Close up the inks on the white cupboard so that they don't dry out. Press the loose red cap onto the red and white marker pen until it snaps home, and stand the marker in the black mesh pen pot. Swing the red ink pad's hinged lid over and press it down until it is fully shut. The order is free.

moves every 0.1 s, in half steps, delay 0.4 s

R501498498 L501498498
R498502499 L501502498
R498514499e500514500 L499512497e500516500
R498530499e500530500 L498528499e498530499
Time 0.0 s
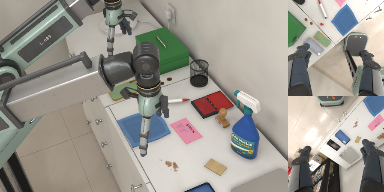C541 R489696443500600500538500593126t500425646i512574647m488574647e465643443 L460702564500600500462500407126t500575645i512426647m488426647e439651555

R501546498e500546500 L498546499e498546499
R501554498e500554500 L500554500e500554500
R501552498e500554500 L501552498e500554500
R500552500e500554500 L501552498e500554500
R498554499e500554500 L499552497e500556500
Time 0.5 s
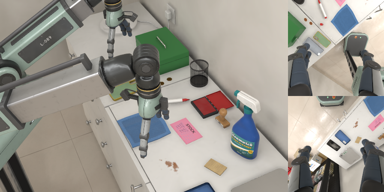C541 R489698443500600500538500593126t500425646i512574647m488574647e465645443 L460704564500600500462500407126t500575645i512426647m488426647e439653555

R498550499e500552500 L498550499e500552500
R499542497e500544500 L498542499e500544500
R501534498e500536500 L500534500e500538500
R501542498e500544500 L500540500e500544500
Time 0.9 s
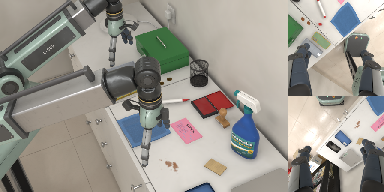C541 R489707443500600500538500593126t500425646i512574647m488574647e465654443 L460713564500600500462500407126t500575645i512426647m488426647e439662555

R500550500e500552500 L501548498e500552500
R500554500e500556500 L499554497e500556500
R498546499e500548500 L499548497e499550497
R499534497e500538500 L498534499e501538498
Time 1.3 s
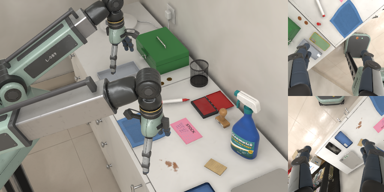C541 R489715443500600500538500593126t500425646i512574647m488574647e465662443 L460721564500600500462500407126t500575645i512426647m488426647e439670555

hold
L500504500
hold
hold
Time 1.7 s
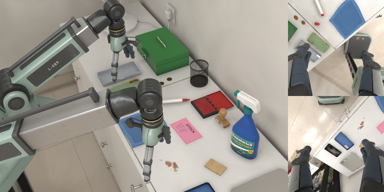C541 R489724443500600500538500593126t500425646i512574647m488574647e465671443 L460730564500600500462500407126t500575645i512426647m488426647e439679555

R500500500
hold
Lt500499500i500501500m500501500
L509502499501506498500t500495500i500505500m500505500
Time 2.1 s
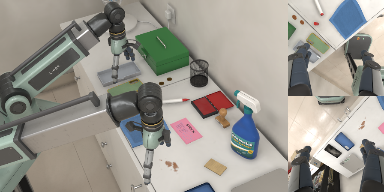C541 R489726443500600500538500593126t500425646i512574647m488574647e465673443 L460732564500600500462500407126t500575645i512426647m488426647e439681555

L524506499501516496500i500505500m500505500
L549514502505532493500t500495500i500505500m500505500
L574522503506548490500t500496501i500503501m500503501
L594528506509562488500t500484504i500512503m500512503
L605532506511570487500t500495502i500504501m500504501
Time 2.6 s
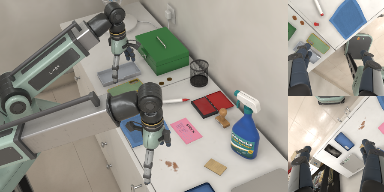C541 R489726443500600500538500593126t500425646i512574647m488574647e465673443 L461733564500600500461500408126t500572646i512429647m488429647e439682555

L609534505514574486500t500487502i500511502m500511502
L612534504516574487500t500503499i500498499m500498499
L611534506518574487500t500508497i500494498m500494498
L613534507518572487500
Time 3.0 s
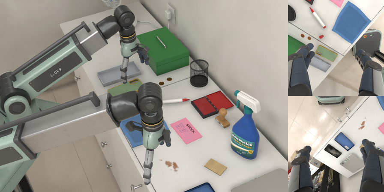C541 R489726443500600500538500593126t500425646i512574647m488574647e465673443 L473737565506600503436506423108t500562648i512437649m488437649e446684555

L613534507520572488500
L611534506521572489500
L612532504525574490500
L611532506527572491500
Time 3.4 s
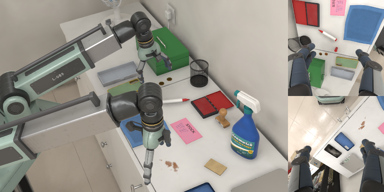C541 R489726443500600500538500593126t500425646i512574647m488574647e465673443 L493743566515599507411517458111t500564647i512437648m488437648e459689554

L611534506527572491500
L611534506529570492500
L611534506531570492500
L611534506533570493500
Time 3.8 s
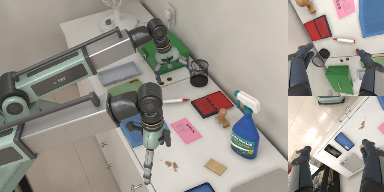C541 R489726443500600500538500593126t500425646i512574647m488574647e465673443 L512749568525596511403524502117t500568646i512434647m488434647e472694554

L612534504534568494500
L612534504536568495500
L607538505536564495500
L599546506536560497500
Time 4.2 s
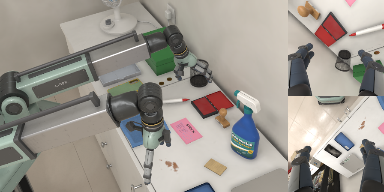C541 R489726443500600500538500593126t500425646i512574647m488574647e465673443 L532755569534593515414524545117t500568646i512434647m488434647e485701554

L576554503527546497500
L547562501518528498500
L521560502
L506556500503504499500
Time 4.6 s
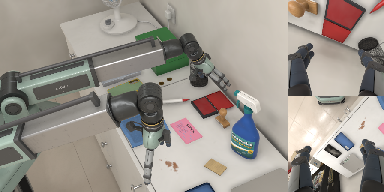C541 R489726443500600500538500593126t500425646i512574647m488574647e465673443 L551762570543589518439513578117t500568646i512434647m488434647e499708553

L500538500
L498522499
hold
hold
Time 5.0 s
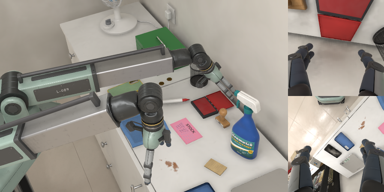C541 R489726443500600500538500593126t500425646i512574647m488574647e465673443 L560772571547586520453505588117t500568646i512434647m488434647e507718553

hold
hold
hold
L499496497
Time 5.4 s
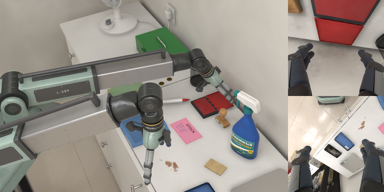C541 R489726443500600500538500593126t500425646i512574647m488574647e465673443 L560776571547586520454505588117t500568646i512434647m488434647e507723553

L499494497
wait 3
L504514501
L510530502
L512544502
L512546502
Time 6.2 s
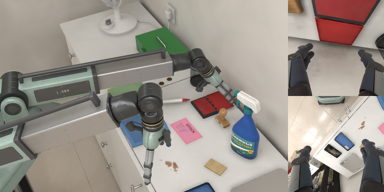C541 R489726443500600500538500593126t500425646i512574647m488574647e465673443 L560776570547586520454505588117t500568646i512434647m488434647e506722553

L507540503
L506536502
L502522501
hold
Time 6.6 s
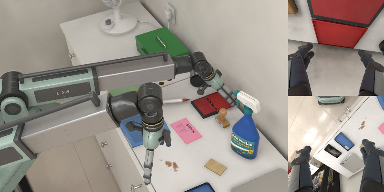C541 R489726443500600500538500593126t500425646i512574647m488574647e465673443 L561781571547586520454505588117t500568646i512434647m488434647e508726553

hold
L498502499500502500500
hold
hold
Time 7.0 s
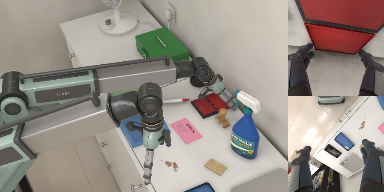C541 R489726443500600500538500593126t500425646i512574647m488574647e465673443 L562787571547586520454505588118t500568645i512434647m488434647e509731554

L500502500
Lt500493500i500505500m500504500
hold
Lm500504500
Li500506500m500504499
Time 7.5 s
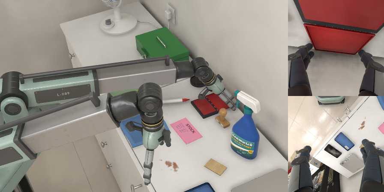C541 R489726443500600500538500593126t500425646i512574647m488574647e465673443 L562787571547586520454504589118t500568645i512433647m488434647e509732554

Lm500503500
Lt500499501i500502501m500499500
Lt500485502i500513502m500511501
Lt500474502i500521502m500520501
L497500497501500496500t500469501i500525502m500523501
L494496493505500487500t500475500i500524501m500514500
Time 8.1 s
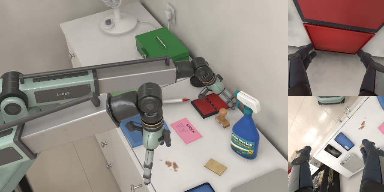C541 R489726443500600500538500593126t500425646i512574647m488574647e465673443 L562787572547586520454504589108t500564645i512438646m488440647e509732554

L488490491510500474500t500482500i500521501m500503500
L480482490515500461500t500490500i500518502m500494500
L474472490519500450500t500495500i500517502m500490500
L468468488523500445500t500497500i500514502m500490499
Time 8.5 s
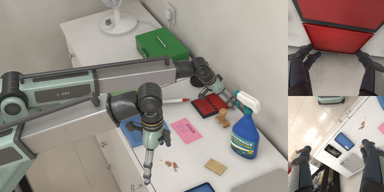C541 R489726443500600500538500593126t500425646i512574647m488574647e465673443 L562786572547586521454504589095t500559646i512438646m488456648e509732554

L467470485524500443500t500497500i500512501m500492499
L467472485523500447500t500497500i500510501m500494499
L470476484519500451500t500497501m500496500
L474482484515502461500t500497501i500508502m500497500
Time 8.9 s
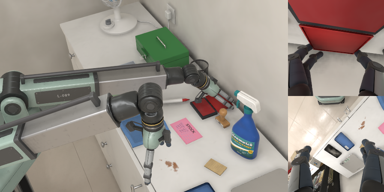C541 R489726443500600500538500593126t500425646i512574647m488574647e465673443 L560784571563573527455506589095t500558646i512436646m488456648e497736549

L482488487511502472500t500497501m500497500
L488492491506502483500i500506501
hold
hold
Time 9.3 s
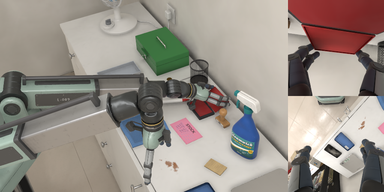C541 R489726443500600500538500593126t500425646i512574647m488574647e465673443 L555779569581546535457508590101t500561645i512438646m488448647e481745543

hold
Li500505501
Lt500497501
Lt500499500i500502500
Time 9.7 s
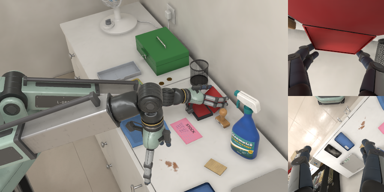C541 R489726443500600500538500593126t500425646i512574647m488574647e465673443 L553777567587534536459509591103t500562645i512439646m488446647e476750541

L500496500499500502500t500501500i500499500
L500498500499500504500t500502500i500498500m500497500
L500498500498500506500t500504500i500496500m500495500
L498498499498500512500t500507500i500493500m500489500
L498498499495500518500t500505500i500496501m500490500
L498498499491500529500t500502500
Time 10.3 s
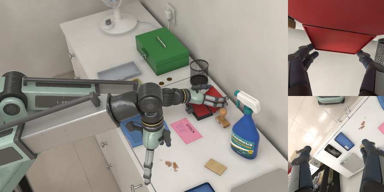C541 R489726443500600500538500593126t500425646i512574647m488574647e465673443 L553777567587533536459509591104t500563645i512438646m488446647e476750541

L500500500487502540500t500499500
L501500498484504552500i500501500
L502502494480506559500
L500502494478506564500
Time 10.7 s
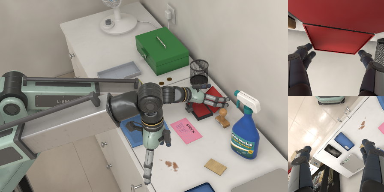C541 R489726443500600500538500593126t500425646i512574647m488574647e465673443 L553777567585539536458508591119t500569645i512432646m488436647e477747541

L502500494478508564500
L501500496478508562500
L501500496480506559500
L501500498481504549500
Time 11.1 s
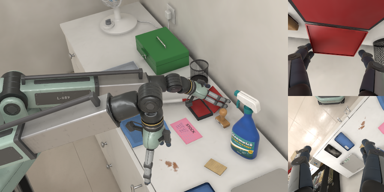C541 R489726443500600500538500593126t500425646i512574647m488574647e465673443 L552779568571563531457504590119t500568645i512433647m488433647e484736544

L500498500486504537500
L498500499491502524500
hold
hold
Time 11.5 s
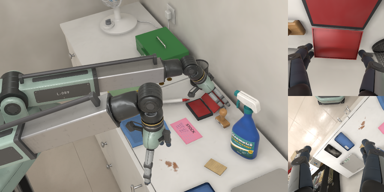C541 R489726443500600500538500593126t500425646i512574647m488574647e465673443 L552780567545588519461500592119t500568645i512433646m488433647e500725550

hold
hold
L502494501502498494500t500495500i500505500m500504499
L503492499502496490500
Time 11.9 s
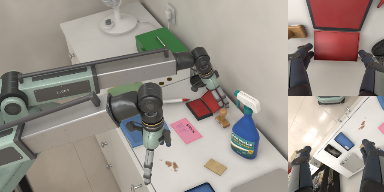C541 R489726443500600500538500593126t500425646i512574647m488574647e465673443 L552780567529595512462500592119t500568645i512433646m488433647e510721554

Lt500495500i500505500m500504499
Lt500497500i500504500m500504500
L500496500501500498500
Lt500488503i500511502m500511502
Lt500473502i500522502m500522502
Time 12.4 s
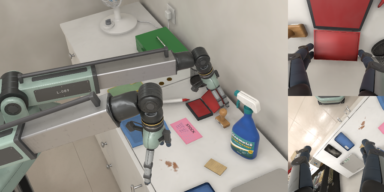C541 R489726443500600500538500593126t500425646i512574647m488574647e465673443 L552780567530594513461500592111t500565645i512437647m488437647e509721553

L498496499501500498500t500465501i500527501m500527501
L496496499503500493500t500470501i500523501m500522501
L493494497508500486500t500472501m500520501
L488490493512500475500t500477501i500519501m500516501
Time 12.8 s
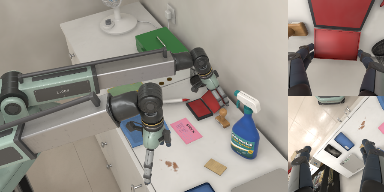C541 R489726443500600500538500593126t500425646i512574647m488574647e465673443 L552780567532594513460501592106t500563645i512439647m488440647e508722553

L482488491516500463500t500481501i500515501m500513501
L478486490520500454500t500486501i500512501m500509501
L476488491521500450500t500490501i500508501m500506501
L475488488522500448500t500492501i500506501m500504501
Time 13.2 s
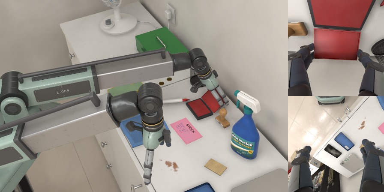C541 R489726443500600500538500593126t500425646i512574647m488574647e465673443 L552779567536592515460500592103t500562646i512441647m488443647e506722552

L473490487522500448500t500494501i500504501m500502500
L471490487523500447500t500496501i500503501m500501500
L472492489522500448500t500497500i500502500
L475494488520500454500
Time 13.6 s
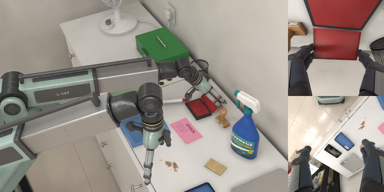C541 R489726443500600500538500593126t500425646i512574647m488574647e465673443 L550777566556579524460500592103t500562646i512442647m488443647e491727546

L479496488517500461500t500495501i500504500m500503500
L483498487515502467500
L486500491513502473500m500503500
L490500492508502479500t500496500
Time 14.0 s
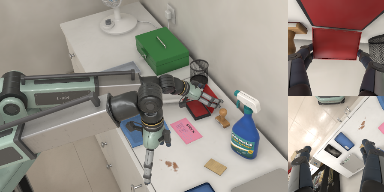C541 R489726443500600500538500593126t500425646i512574647m488574647e465673443 L545775564577555534460500592105t500563646i512441647m488441647e474737540

L493498495505500487500t500497500
Lt500498500i500502500m500501500
hold
hold
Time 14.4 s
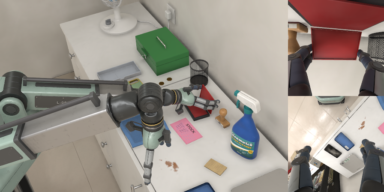C541 R489726443500600500538500593126t500425646i512574647m488574647e465673443 L543775563586535537460500592104t500562646i512442646m488442646e466747536

L500498500
Lt500499500
Li500501500
L500498500499500502500
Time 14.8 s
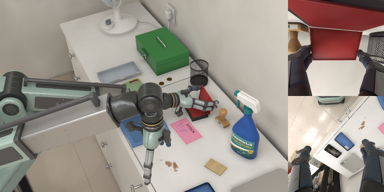C541 R489726443500600500538500593126t500425646i512574647m488574647e465673443 L542775562588529538460500592103t500562645i512442646m488442646e464750536

Lt500501500i500499500m500499500
L500496500499502504500t500503500i500497500m500497500
L498498499498502506500t500505500i500495500m500495500
L498498499496502511500t500507500i500491500m500491500
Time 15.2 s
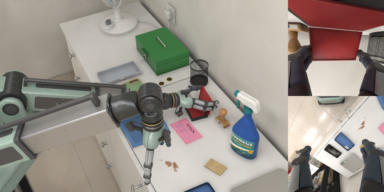C541 R489726443500600500538500593126t500425646i512574647m488574647e465673443 L542775562588529538460500592103t500562645i512443646m488443646e465750536

L498498499493502519500t500504500
L498498499491504529500t500501500
L499498497488506536500
L498500493486508542500
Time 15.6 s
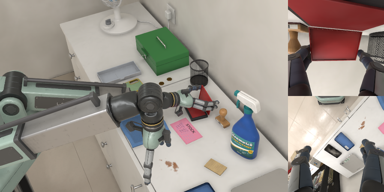C541 R489726443500600500538500593126t500425646i512574647m488574647e465673443 L542775562587531537461500592108t500565645i512440646m488440646e465749536

L499500491481510549500
L500500489479514554500
L500498489478514552500
L501496492482512540500
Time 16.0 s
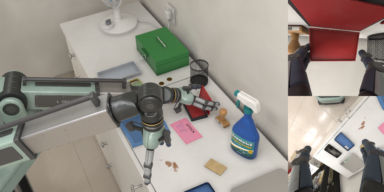C541 R489726443500600500538500593126t500425646i512574647m488574647e465673443 L541775563583545535462499592119t500569645i512433646m488433646e467742538

L500496494488508525500
hold
L498498499498502506500
hold
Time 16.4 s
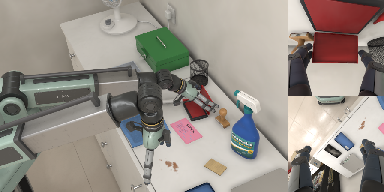C541 R489726443500600500538500593126t500425646i512574647m488574647e465673443 L541776561567570524468499595119t500568645i512433646m488433646e475731542

hold
hold
hold
Lt500498500i500502500m500502500
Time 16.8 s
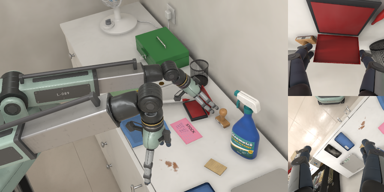C541 R489726443500600500538500593126t500425646i512574647m488574647e465673443 L541776560560578517472500596119t500568645i512433646m488433646e480727545

L502498501t500492500i500506500m500506500
L505500504500502500500t500493500
Lt500496500i500506500m500506500
Lt500501500i500501500m500501500
L499498502t500489503i500512502m500511502
Lt500472502i500523502m500522502
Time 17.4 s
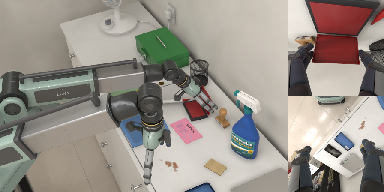C541 R489726443500600500538500593126t500425646i512574647m488574647e465673443 L541776561559579517472500596110t500564645i512437646m488437646e480726545

Lt500465500i500528501m500527501
Lt500471501i500525502m500518501
L497498497503500493500t500475500i500522501m500513501
L494498498505500482500t500482501i500516501m500507501
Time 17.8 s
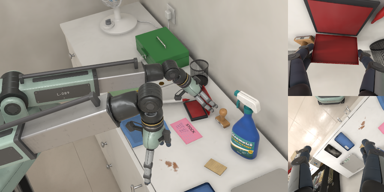C541 R489726443500600500538500593126t500425646i512574647m488574647e465673443 L542777561559579517473500596103t500561646i512439646m488443647e481727546

L491498496509500471500t500487501i500512501m500503501
L489498496511500459500t500491501i500509501m500501500
L489500496513500454500t500494501i500507501m500501500
L487502495514500452500t500495501i500506501m500499500
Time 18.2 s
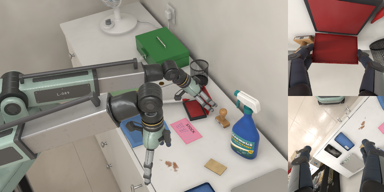C541 R489726443500600500538500593126t500425646i512574647m488574647e465673443 L541777561561577517473500596100t500561646i512441647m488447647e480727546

L489502496511500461500t500497500i500505500
L491502495507502471500t500498500i500504500
L497500497505502482500t500498500i500503500
Lt500498500i500502501
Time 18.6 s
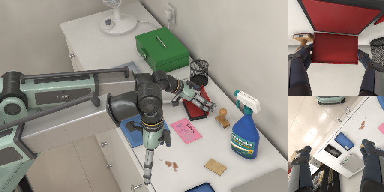C541 R489726443500600500538500593126t500425646i512574647m488574647e465673443 L540776561577560522472500596103t500561646i512440646m488444647e471734543

Lt500499500m500499500
hold
hold
L498498499i500502500
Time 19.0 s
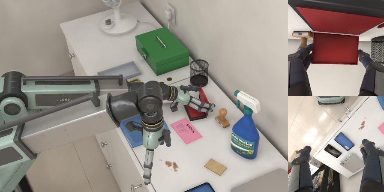C541 R489726443500600500538500593126t500425646i512574647m488574647e465673443 L539776561586546524473500596104t500562645i512440646m488443647e463742541

L498496499499500502500t500499500i500501500
Lt500501500i500499500m500499500
L498492499499500504500t500504500i500497500m500497500
L498480499495500509500t500506500i500495500m500495500
L496466499490500515500t500505500i500493500m500492500
L495448496484500526500i500495500
L491434495479500533500t500500501i500498500
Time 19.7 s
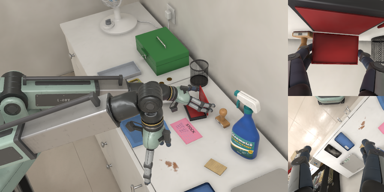C541 R489726443500600500538500593126t500425646i512574647m488574647e465673443 L539776561586546524473500596105t500563645i512440646m488442647e463742541

L491436495479500533500t500499500
L493450495484500526500t500499500
L495470496490500515500
L499484497
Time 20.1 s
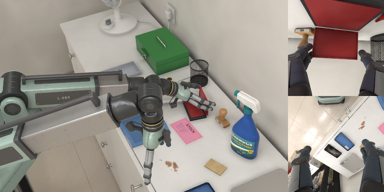C541 R489726443500600500538500593126t500425646i512574647m488574647e465673443 L539772561582554521473503596119t500569645i512433646m488435647e465735543

L499494497
hold
hold
L500498500499500504500t500488500i500513500m500511500
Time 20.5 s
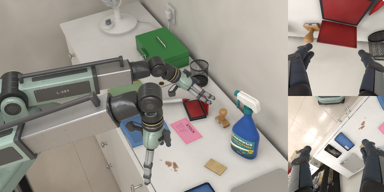C541 R489726443500600500538500593126t500425646i512574647m488574647e465673443 L537764560572568515472508596118t500568645i512433646m488433647e469721545

L502498501500502506500
L504498501498502512500t500490500i500512500m500511500
L506498502496502516500t500494500m500511500
L507496503497502520500t500496500i500506500m500504500
L509496504495502524500t500495500i500506500m500504500
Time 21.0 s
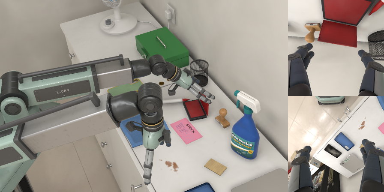C541 R489726443500600500538500593126t500425646i512574647m488574647e465673443 L537763560571569514472509596113t500565645i512435647m488436647e469721545

L510496502495504524500t500500501i500502500m500501499
L510498502495504524500t500494501i500508501m500510500
L507502503496504522500t500498500i500501500m500502500
L507504503497502520500i500502500m500502500
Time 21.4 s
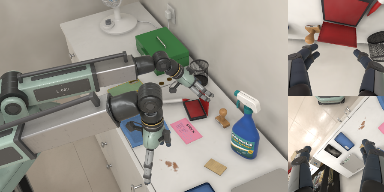C541 R489726443500600500538500593126t500425646i512574647m488574647e465673443 L538763560565575512472508596089t500554646i512447646m488449647e474718547

L504508501t500486499i500511500m500510500
L502510501t500499500i500499500m500498500
L494512498499500504500
L488510498500500504500
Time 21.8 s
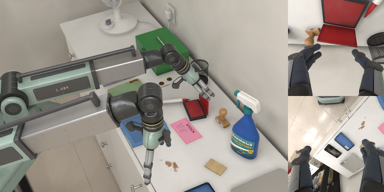C541 R489726443500600500538500593126t500425646i512574647m488574647e465673443 L539764560554584509473507596079t500550646i512454647m488455647e482714549

L476508495499500508500i500496500
L468506494498500510500t500502499i500497500
L464502493497500514500i500499500
L464502493497500514500
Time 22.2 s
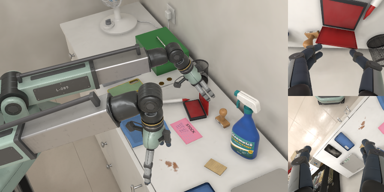C541 R489726443500600500538500593126t500425646i512574647m488574647e465673443 L540766561549587508473506596074t500546646i512455647m488455647e485714550

L464506493499500515500
L464510493499500515500
L466514493499500515500
L472514496498500512500
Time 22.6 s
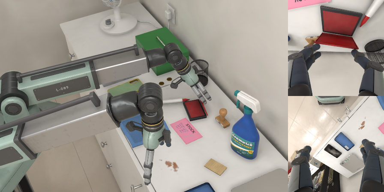C541 R489726443500600500538500593126t500425646i512574647m488574647e465673443 L535767560544589507473506596080t500549645i512452647m488452647e484713550

L488504498499500508500
L506492500
L523496502
L528510504
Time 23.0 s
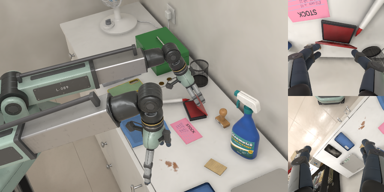C541 R489726443500600500538500593126t500425646i512574647m488574647e465673443 L529769559537593506473505596081t500549645i512452647m488452647e482713549

L516522502
L498526499499500502500
L482526495500500506500
L476528495498500512500
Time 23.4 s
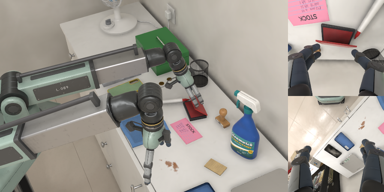C541 R489726443500600500538500593126t500425646i512574647m488574647e465673443 L529769559533594506472504596081t500549645i512452647m488452647e484713550

L478530496498500516500
L482532497497500518500
L486534497497500518500
L491536496495500518500
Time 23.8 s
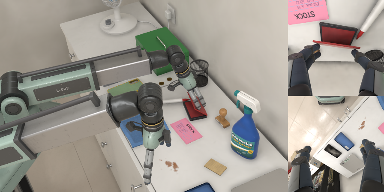C541 R489726443500600500538500593126t500425646i512574647m488574647e465673443 L530774559532595505472504596081t500549645i512452647m488452647e486716550

L494534498498500512500
L496528499
L498528499
L498532499
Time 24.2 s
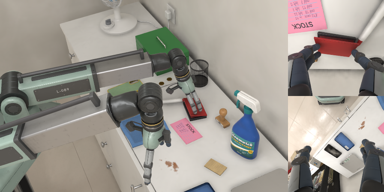C541 R489726443500600500538500593126t500425646i512574647m488574647e465673443 L526780559523597504472503596081t500549645i512452647m488452647e488720551

L498532499
Lt500499501i500501502
Li500502503
hold
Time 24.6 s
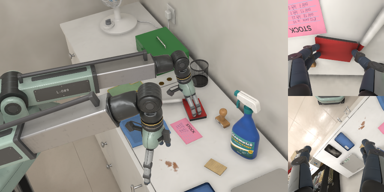C541 R489726443500600500538500593126t500425646i512574647m488574647e465673443 L526783558518598502472504596081t500550645i512451645m488452647e490722552

hold
R502504516508510501500t500511500i500488500m500488500 L499512497t500488500i500515502m500512500
R500510532516520502500t500512500 L496490499505502504500t500500501
R498518555528534504500t500511499i500489499m500489499 L491464501505504504500i500514501m500512500
R494522573538546508500t500508499i500490499m500490499 L480438507505506504500t500501500i500513501m500505500
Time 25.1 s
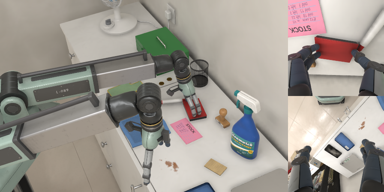C541 R488726443500600500538500593126t500425646i512574647m488574647e465673443 L526783558519598501471505596081t500549645i512451645m488452647e490723552

R491526586546554513500t500506500i500489500m500489500 L454428525503512508500i500505500m500505500
R490530593549558519500t500506500i500488500m500488500 L426438542501518513500i500505500m500504500
R491532597551558524500t500506500i500488500m500488500 L404458555501524520500t500485499i500510498m500510498
R490532599551558528500t500507500i500488500m500488500 L394474558500526522500t500494500i500503500m500502500
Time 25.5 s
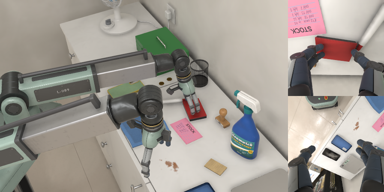C541 R489728449499599510549491586105t500438646i512560647m488560647e465675443 L525781559517599502473503596069t500549646i512462647m488464647e490721552

R488532598552556533500t500508500i500488500m500488500 L399494556499526519500t500489500
R489532596551554535500t500509500i500488500m500488500 L414512546498522516500t500492499i500504500m500504500
R491532597550552538500t500509500i500495500m500495500 L444528528t500478495i500516496m500516496
R490534599550548543500t500509500i500495500m500495500 L473536513500506506500t500495500i500498500m500498500
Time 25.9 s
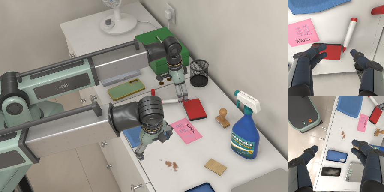C541 R487733466497592538577477560083t500445646i512546647m488546647e465682442 L512771566509600501483501599055t500543646i512470646m488471646e484712557

R490534599550546547500t500509500i500496500m500496500 L492528503501502503500t500501501
R490534599549542551500t500503500i500499500m500499500 Li500490502
R490534599549538555500t500509499i500492499m500492499
R490534599549534557500t500505500i500499500m500499500
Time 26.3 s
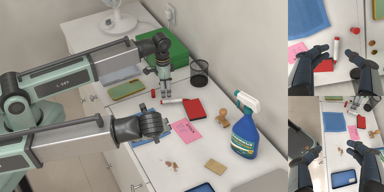C541 R485739484496576564595483526062t500456646i512535647m488535647e463695444 L499773573501600499494501600032t500527643i512478645m488478645e475713564

R490536599548530559500t500505500
R490536599548524559500
R489536601547520561500i500501500m500501500
R489536601548516564500 L498498499
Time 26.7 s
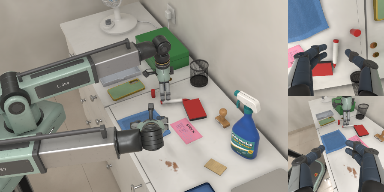C541 R484744501494553585600510501049t500464645i512530646m488530646e462711448 L499776573500600500495500600046t500532645i512469646m488469647e475716564

R489536601548512565500
R489536601548506565500
R491534597545502562500
R492532589542498557500
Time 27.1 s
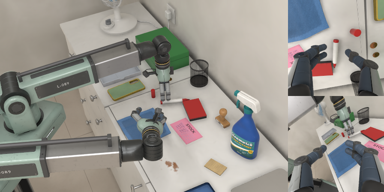C541 R482750519493525597589545495047t500467645i512531647m488531647e461730456 L499776573500600500495500600047t500532645i512469647m488469647e475716564

R493526574536498546500
R494518555527496536500
R496510533516498521500
hold
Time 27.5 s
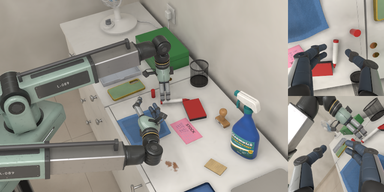C541 R480756537493495600566575509047t500467645i512531647m488531647e461750469 L498776573500600500495500600047t500532645i512469647m488469647e475716564

hold
hold
hold
hold
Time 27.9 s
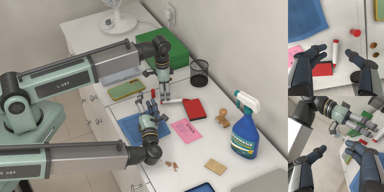C541 R480758546494479597550584522047t500467645i512531647m488531647e461763479 L498776573500600500495500600047t500532645i512469647m488469647e475716564

R499496497
R499494497
hold
R499496497
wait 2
L501510498t500495500i500505500m500505500
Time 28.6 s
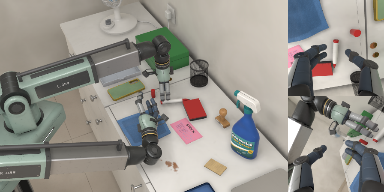C541 R480758546494478597549584522047t500467645i512531647m488531647e460763480 L498776573500600500495500600047t500532645i512469647m488469647e475716564

L501522496
L501532496t500495500i500505500m500505500
L501534496t500495500i500505500m500505500
L501532496t500495500i500505500m500505500
L501530498t500495500i500505500m500505500
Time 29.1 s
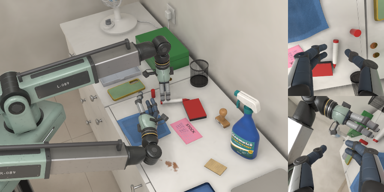C541 R480758546494478597549584522047t500467645i512531647m488531647e460763480 L498777573500600500495500600043t500530645i512471647m488471647e475716564

L501526498t500495500i500505500m500505500
L501524498t500495500i500505500m500505500
Lt500496500i500505500m500505500
L498506499t500496500i500505500m500505500
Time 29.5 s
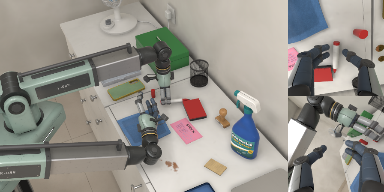C541 R480758546494478597549584522047t500467645i512531647m488531647e460763480 L499783573500600500495500600031t500524645i512477646m488477646e475721564

Lt500496500i500505500m500505500
Lt500496500i500505500m500505500
Lt500501500i500501500m500502500
Lt500488495i500509497m500509497
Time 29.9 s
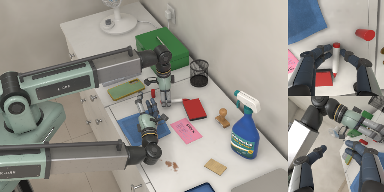C541 R480758546494478597549584522047t500467645i512531647m488531647e460763480 L499787573500600500495500600020t500519645i512482646m488482646e476724564

L498490499t500475487i500519491m500519491
L498468499t500466480i500526487m500526487
L482440495491506495500t500469481
L452422486478514485500i500526487m500526487
L419416477461524472500
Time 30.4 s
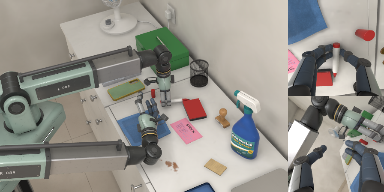C541 R479758546494478597549584522047t500467645i512531647m488531647e460763480 L499787573500600500495500600015t500517645i512485647m488485647e475724564

L394418470452532462500t500470482
L384424466448534457500
L382430466448534452500
L396440469455530455500
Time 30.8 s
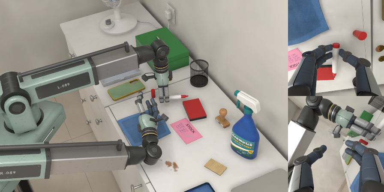C541 R480758546494478597549584522047t500467645i512531647m488531647e460763480 L496780572503600495498505600012t500514644i512485646m488485646e471718566

L418452475465522463500
L446468484477514476500
L473482492487508489500
L491492496495504496500
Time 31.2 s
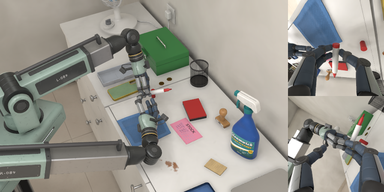C541 R480758546494478597549584522047t500467645i512531647m488531647e460763480 L478766566522591465521531593012t500514644i512485646m488485646e444712574

L499498497
hold
hold
hold
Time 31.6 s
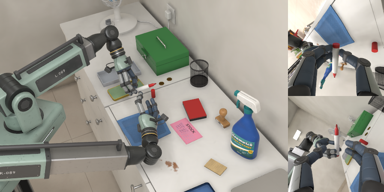C541 R479758546494478597549584522047t500467645i512531647m488531647e460763480 L467760563533579448536540584012t500514644i512485646m488485646e428713578

hold
hold
L501500498
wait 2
L499498497
hold
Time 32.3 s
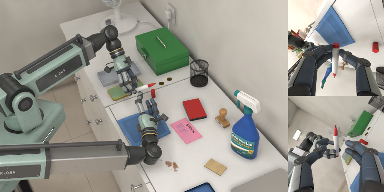C541 R479758546494478597549584522047t500467645i512531647m488531647e460763480 L467760563533579447537541584012t500514644i512485646m488485646e428713578

hold
R498496512t500505500i500495500m500495500
R497494525501500503500
R496492537t500505500i500495500m500495500
R498492540t500505500i500495500m500495500
R496492537t500505500i500495500m500495500
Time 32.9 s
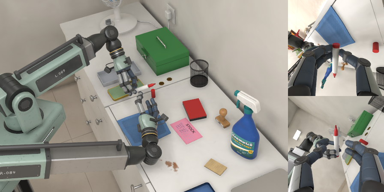C541 R480758546494478597549584522047t500467646i512531647m488531647e460763480 L467760563533579447537541584012t500514644i512485646m488485646e428713578

R498492533t500505500i500495500m500495500 Lt500471483m500527486
R497492529t500505500i500495500m500495500
R498492527t500505500i500495500m500495500
R497494518t500505500i500495500m500495500
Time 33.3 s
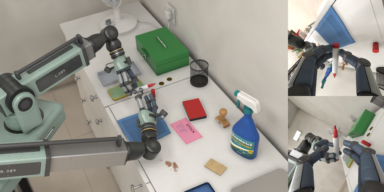C541 R479757552494478597548585522034t500474646i512525647m488525647e460763484 L467760563533579447537541584012t500514644i512485646m488485646e428713578

Rt500505500i500495500m500495500
Rt500505500i500495500m500495500
Rt500501500i500495500m500495500
Rt500501500i500499500m500499500
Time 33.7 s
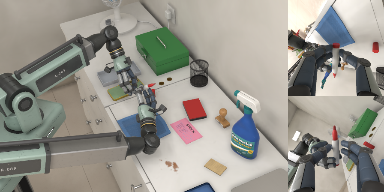C541 R479756557494478597548585522022t500480645i512519647m488519647e460762489 L467760563533579447537541584012t500514644i512485646m488486646e428713578

Rt500514494i500490496m500490496
Rt500527486i500481491m500481491 L501498498t500484493i500514494m500514494
Rt500534479i500474487m500474487 Lt500501500i500501500m500501500
Ri500474487 L503498499502500501500t500502500i500498500m500498500
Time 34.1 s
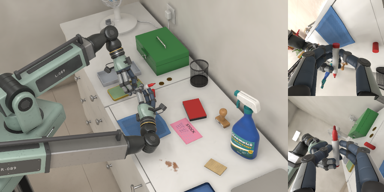C541 R479756558494478597548585522016t500482646i512516647m488515647e460762490 L467760563533579447537541584012t500514644i512485646m488486646e428713578

Rm500474487 L502498501t500504500i500496500m500496500
Rt500532481 L498492506t500510500i500489500m500489500
L491478514t500517501i500484500m500483500
L495468530506498507500t500513501i500488500m500487500
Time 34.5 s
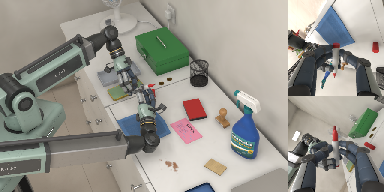C541 R479756558494478597548585522012t500485644i512515646m488514646e460762490 L467760563533579447537541584015t500516644i512485646m488485647e428713578

L508466546518494515500m500493500
R505498498500502496500 L531480559530490527500t500502500
R513500499494506487500 L556504562543488534500
R524504499489514472500 L573524560551486539500
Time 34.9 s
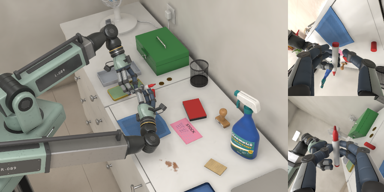C541 R479756558494478597548585522012t500485644i512515646m488514646e460762490 L467758564532579448537540584040t500529645i512472647m488472647e428712579

R537506499482522457500 L582534559557484541500
R545508500478526445500 L578542553554484538500
R551510500475528437500 L565548544547486529500
R551512500472528434500 L544552530533490519500
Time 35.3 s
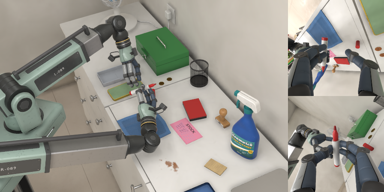C541 R480756558495480598552583520012t500485644i512515646m488514646e460761490 L472757575521591465527529592047t500533645i512469646m488468647e437705581

R554512499472530434500 L523550513
R553512501470528433500 L507538503
R553512501468526432500 L501522498
R551518502469524437500
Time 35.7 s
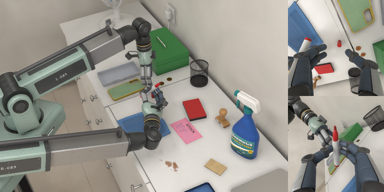C541 R488759559506492600578563501012t500485644i512515646m488514646e461757490 L484765585503600495514505599047t500533645i512469646m488468647e459705576

R545528500471522442500
R534538500478516457500
R519546501486510475500t500531482i500473486
R506538500
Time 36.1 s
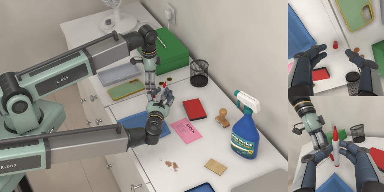C541 R497761559521505598594526478012t500485644i512515646m488514646e462753491 L486771586500600500513500599047t500533645i512469646m488468647e464711574

R500524500499502497500
R499508497
hold
hold
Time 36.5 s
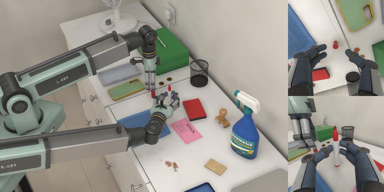C541 R503768559531510594595500468012t500485644i512515646m488514646e461755493 L486771586500600500513500599047t500533645i512469646m488468647e464712574

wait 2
R498500499 L501510498t500495500i500505500m500505500
R498504499 L501522498
R498506499 L501532498m500505500
R501506498 L501534498500498500500t500495500i500505500m500505500
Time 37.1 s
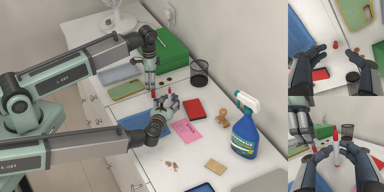C541 R503771559532510594595500468012t500485644i512515646m488514646e461757493 L486771586500600500513500599047t500533645i512469646m488468647e464712574

R499506497 L501532498i500505500m500505500
R499508497497500501500 L501530498t500496500m500505500
R499508497 L501526498t500496500i500505500m500505500
R498506499 L499522497t500496500i500504500m500505500
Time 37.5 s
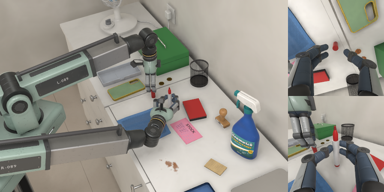C541 R503771559532510594595500468012t500485644i512515646m488514646e461758493 L486775586500600500513500599038t500528645i512473646m488473647e464714574

L498514499t500496500i500504500m500505500
L498506499t500496500i500504500m500505500
L500500500t500496500i500504500m500505500
Lt500496500i500504500m500505500
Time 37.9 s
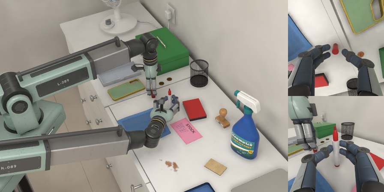C541 R503773559532511594595500468012t500485644i512515646m488514646e461759493 L486781586500600500512500599027t500523645i512479646m488479647e464719574

Lt500496500i500504500m500505500
Lt500496500i500504500m500505500
Lt500496500i500505500
Lt500501500i500502500m500501500
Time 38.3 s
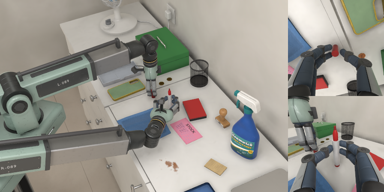C541 R503773559532511594595500468012t500485644i512515646m488514646e461759493 L486782586500600500512500599017t500518645i512483646m488485647e464721574

Lt500488495i500509497m500510496
Lt500476487i500518491m500519490
Lt500470482i500523488m500523487
Lt500473484m500521489
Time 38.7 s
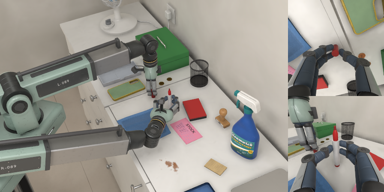C541 R503773559532511594595500468012t500485644i512515646m488514646e461759493 L486782586500600500512500599011t500515646i512487647m488489647e464721574

Lt500473484i500524488m500521490
Lt500472483i500526487m500522489
Rt500530483m500473486 Lt500471482i500526486m500522488
L501484498
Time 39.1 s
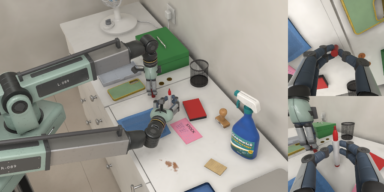C541 R503773559532511594595500468012t500485644i512515646m488514646e461759493 L486782586500600500512500599005t500511644i512488646m488492645e464721574

L501464498t500472484m500521489
L501436496500502500500
L506410490500504500500
L518392475499508502500t500474485i500525487
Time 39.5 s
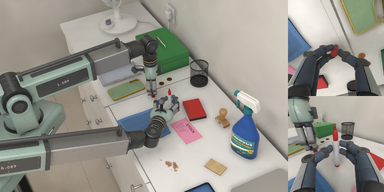C541 R503773559532511594595500468012t500485644i512515646m488514646e461759493 L486782586500600500512500599004t500511643i512488646m488493645e464721574

L533388453497514503500m500520490
L550392431495520502500
R501502498 L563400415493526502500
L567412410493528502500t500475486i500524487m500519490
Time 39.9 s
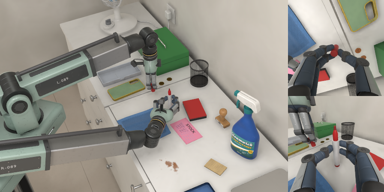C541 R503773559532511594595500468012t500485644i512515646m488514646e461759493 L487771585500600500513500599004t500511644i512488646m488493645e464713574

L563424413493528502500
L551452429493522502500
L533484453496514500500
L517508477496508500500
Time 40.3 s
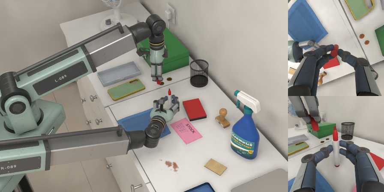C541 R503773559532511594595500468012t500485644i512515646m488514646e461759493 L495753574499600497525503597004t500511644i512488646m488493646e472698567

R498502499
hold
hold
hold
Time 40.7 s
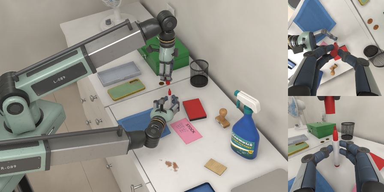C541 R503773559532511594595500468012t500485644i512515646m488514646e461759493 L503746563497600494537507593004t500511644i512488646m488493646e482690559

L501506496t500476487m500518491
L502514494499500502500
L503520493497500501500
L502522494
Rt500530484i500472485 L501524496
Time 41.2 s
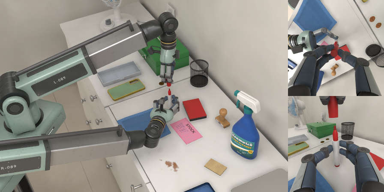C541 R503773559532511594595500468012t500485644i512515646m488514646e461759493 L504748562497600493538508592004t500511644i512488646m488493646e482692559

L501526498
L500526500
L498522499
L498520499
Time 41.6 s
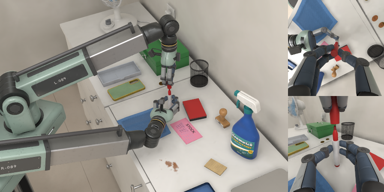C541 R503773559532511594595500468012t500485644i512515646m488514646e461759493 L504751561497600492538509592004t500511644i512488646m488493646e483694559

L498520499
L500520500
Lt500475486i500525487m500519490
Lt500472483i500524489m500522488
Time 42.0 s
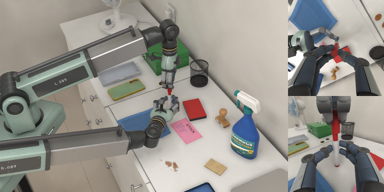C541 R503773559532511594595500468012t500485645i512514646m488514646e461759493 L505755561497600492538509592004t500511644i512488646m488493646e483698559

hold
Lt500471482i500526488m500523487
L499496497500500500500
L501500498t500473484m500522488
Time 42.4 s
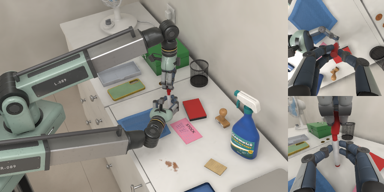C541 R503773559532511594595499468012t500485645i512514646m488514646e461759493 L504756561497600492538509592004t500511643i512488645m488493646e483699559

L501506498
L501512498t500475485i500526487m500521489
L501516498
L501518498t500476486i500525488m500519490
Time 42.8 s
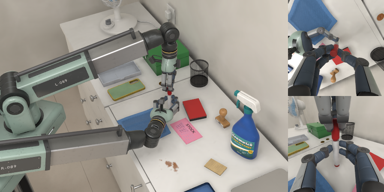C541 R503773559532511594595500468012t500485645i512514646m488514646e461759493 L504758562497600492538509592003t500510643i512487646m488493645e483701559

L501522498
L501528498
L501532498i500523489
L501532498t500475485i500524488m500520489
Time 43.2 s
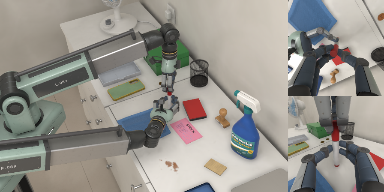C541 R503773559532511594595500468012t500485645i512514646m488514646e461759493 L504759561496600492538509592003t500510643i512487646m488493645e483702559

hold
L503528499t500474484i500527487m500521489
R502502501
hold
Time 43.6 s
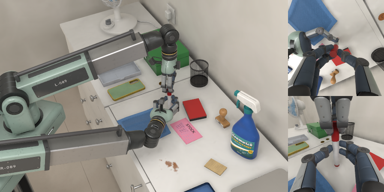C541 R503773559532511594595500468012t500485645i512514646m488514646e461759493 L504760561497600492538509592003t500509643i512486646m488493645e483703559

hold
L501516496
L501506496
L501498496
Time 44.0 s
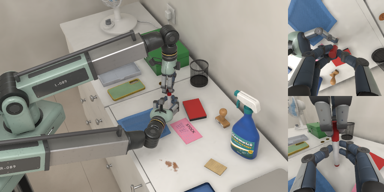C541 R503773559532511594595500468012t500485645i512514646m488514646e461759493 L504761562496600492538509592000t500508641i512485646m488498643e483703559

L501492496
L501492496
hold
hold
Lt500480489i500523490m500512493
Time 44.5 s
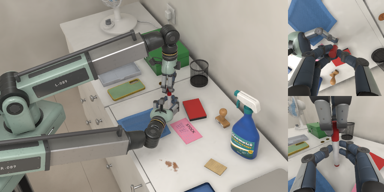C541 R503773559532511594595500468012t500485645i512514646m488514646e461759493 L504761562496600492538509592000t500508641i512485646m488498643e483703559

L499494497t500493497i500508498m500504498
Lt500501500i500499500m500499500
Lt500503500i500497500m500497500
Lt500504500i500496500m500495500
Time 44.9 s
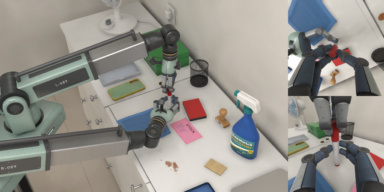C541 R503773559532511594595500468012t500485645i512514646m488514646e461759493 L505760562496600492538509592000t500508642i512484646m488499643e483703559

Lt500511501i500493499m500482501
Lt500514502m500478502
Lt500508502i500499499m500477502
Li500501500m500491502
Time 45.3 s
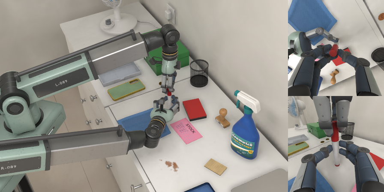C541 R503773559532511594595499468012t500484645i512514646m488514646e461759493 L505760561496600492538509592006t500511643i512481647m488497643e483702559

L499496497t500500501m500500501
L497492497m500504501
L494488493
L494486493
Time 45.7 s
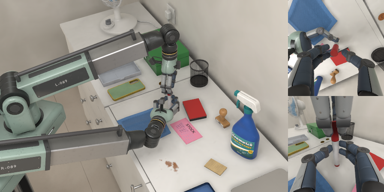C541 R503773559532511594595500468012t500484645i512514646m488514646e461759493 L504760561496600492538509592031t500523644i512476646m488475645e483702559

L494488493
L497492497
Rt500531482i500474486
hold
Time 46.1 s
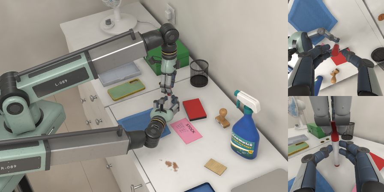C541 R503773559532511594595500468012t500484645i512514646m488514646e461759493 L504759561496600492538509592029t500523645i512477646m488477646e483701559

hold
Lt500496500i500505500m500505500
hold
Lt500496500i500505500m500505500
Lt500496500i500505500m500505500
Lt500496500i500505500m500505500
Lt500498500i500505500m500505500
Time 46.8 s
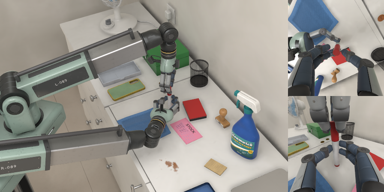C541 R503773559532511594595500468012t500484645i512514646m488514646e461759493 L503758561496600492538509592027t500522645i512478646m488479647e482700558

Lt500501500i500505500m500505500
Lt500499500i500501500m500501500
Lt500490497i500505498m500505498
Lt500477490i500514493m500514493
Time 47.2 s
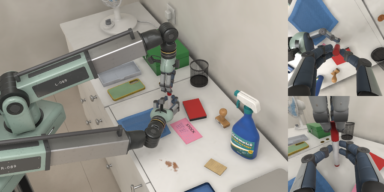C541 R503773559532511594595500468012t500484645i512514646m488514646e461759493 L503758561496600492538509592016t500518645i512485647m488485647e482700558

Lt500468481i500523487m500523487
Lt500470481i500524487m500523487
Lt500470481i500525487m500524487
Lt500471482
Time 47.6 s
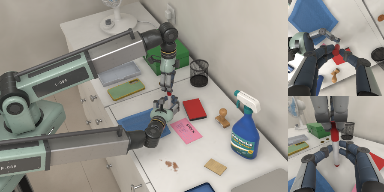C541 R503773559532511594595500468012t500484645i512514646m488514646e461759493 L503758561496600492538509592009t500515645i512489646m488489646e482700558

Lm500523488
hold
hold
R500502500t500517493i500486495m500486495
Rt500501500i500499500m500499500
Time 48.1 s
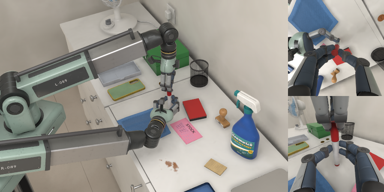C541 R503773559532511594595500468012t500484645i512514646m488514646e461759493 L503758561496600492538509592005t500512644i512490645m488492645e482701558

R499500497t500498500i500502500m500502500
R498500495t500496500i500504500m500504500
R493496478t500490500i500511500m500511500
R486490458t500476499i500525500m500525500 L498494499
R479474436t500474500i500527500m500527500 L498478499
R474454424i500520500 L500458500
R474426424502500501500t500491500m500510500 L503434503501496498500
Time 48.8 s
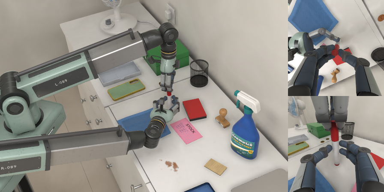C541 R503773559532512594595500468017t500481645i512516646m488516646e461759493 L503758561496600492538509592005t500512644i512489645m488492645e482700558

R477406431 L508420512503492497500
R481410448 L522418536505478491500
R486430463503500499500 L540424563508464484500
R493460478 L557434586510448478500
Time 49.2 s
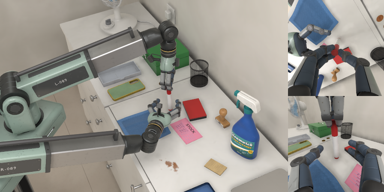C541 R500770550532512594595500468068t500456646i512542647m488542647e458756485 L503755561496600492538509592005t500512644i512489645m488492645e482698558

R497480490 L568442601511440472500
L572448609510436469500
L573452611507436466500t500472483i500526486
L570456608505438465500
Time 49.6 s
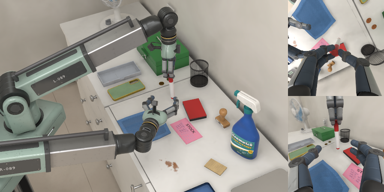C541 R497756540532511594595500468074t500453645i512545646m488545647e453744476 L507742566501600494528505596005t500512644i512489645m488492645e483687562

L563462599502444467500
L547482574502458473500
L530502546500474483500
L514510520
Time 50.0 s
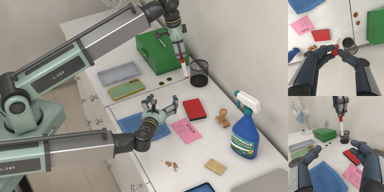C541 R496754539532510594595500468074t500453645i512545646m488545647e453743475 L519733584519598503492499600005t500512644i512489645m488492645e486680573

L506506507500496496500
L500500500
hold
hold
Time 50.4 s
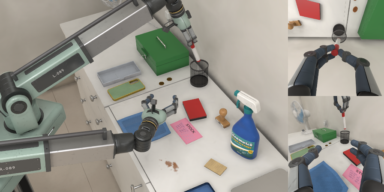C541 R496754539532510594595500468074t500453645i512545646m488545647e453743475 L529729599532594511465501594005t500512644i512489645m488492645e487679581

hold
L501518498
L502542501
L504568501
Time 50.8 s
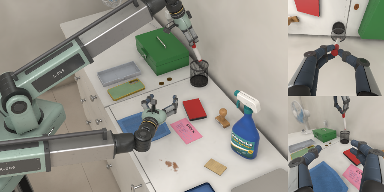C541 R496754539532510594595500468074t500453645i512545646m488545647e453743475 L530730600534593511464502593005t500512644i512489645m488492645e487680582

L504580501499500502500
L504590501
L504588501
L504578501
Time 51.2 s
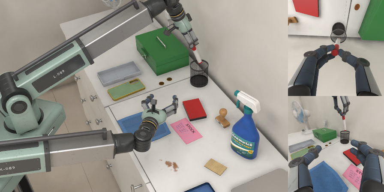C541 R496754539532510594595500468074t500453645i512545646m488545647e453743475 L530735600534593511464502593005t500512644i512489645m488492645e487682582

L502562501498500499500
L502544501
L500530500
L500518500
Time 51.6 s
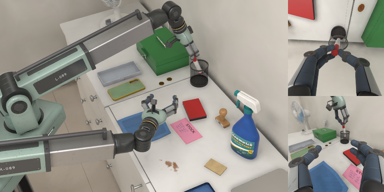C541 R496754539532510594595500468074t500453645i512545646m488545647e453743475 L531750600533594510464503593005t500512644i512489645m488492645e488695583

hold
hold
Lt500478489i500521490m500517492
L499498497t500492497i500507497m500506498
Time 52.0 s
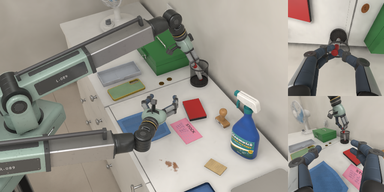C541 R496754539532510594595500468074t500453645i512545646m488545647e453743475 L531758601533594510464503593005t500512644i512489645m488492645e488703584

Lt500501500i500499500m500499500
Lt500503500i500497500m500497500
Lt500504500i500495500m500496500
Lt500518500i500481500m500480500
Lt500531500i500468499m500468500
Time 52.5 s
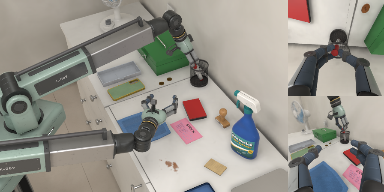C541 R496754539532510594595500468074t500453645i512545646m488545647e453743475 L531759601533594510464503593006t500513644i512489646m488491645e488704584

Lt500523500i500475500m500474500
Lt500511500i500487500m500486500
Li500498501m500496501
Lt500500501
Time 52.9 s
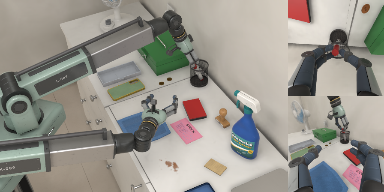C541 R496754539532510594595500468074t500453645i512545646m488545647e453743475 L531759601533594510464503593020t500520645i512482646m488484646e488704584

L499496497
hold
L497494497
L497492497
L493480495
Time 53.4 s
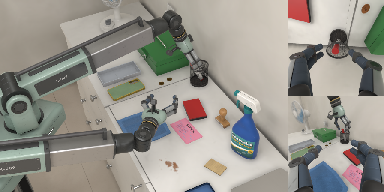C541 R496754539532510594595500468074t500453645i512545646m488545647e453743475 L531759601533594510464503593066t500542646i512460647m488459647e488704584

L487466495
L479450492
L470442489
L455436478
L441436471
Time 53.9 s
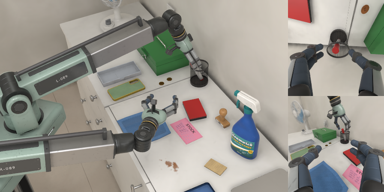C541 R496754539532510594595500468074t500453645i512545646m488545647e453743475 L530757600533594510464503593066t500542646i512460647m488459647e488703583

L439444470
L448456474
L468472483
hold
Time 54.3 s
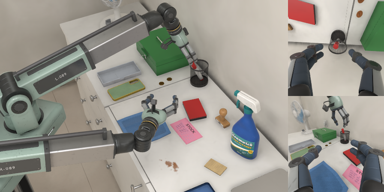C541 R496754539532510594595500468074t500453645i512545646m488545647e453743475 L525748598533594510464503593066t500542646i512460647m488459647e484696582

hold
hold
hold
hold
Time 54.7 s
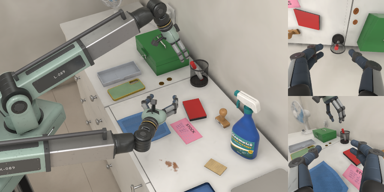C541 R496754539532510594595500468074t500453645i512545646m488545647e453743475 L517741595534594510464503593066t500542646i512460647m488459647e475689578

hold
hold
hold
hold
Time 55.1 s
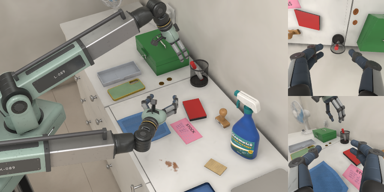C541 R496754539532510594595500468074t500453645i512545646m488545647e453743475 L517741595533594510464503593066t500542646i512460647m488459647e474689578

hold
hold
hold
hold
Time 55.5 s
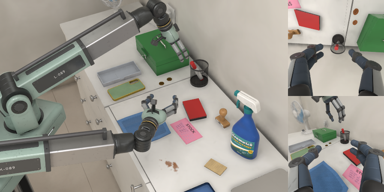C541 R496754539532510594595500468074t500453645i512545646m488545647e453743475 L517741595533594510464503593066t500542646i512460647m488459647e474689578

done
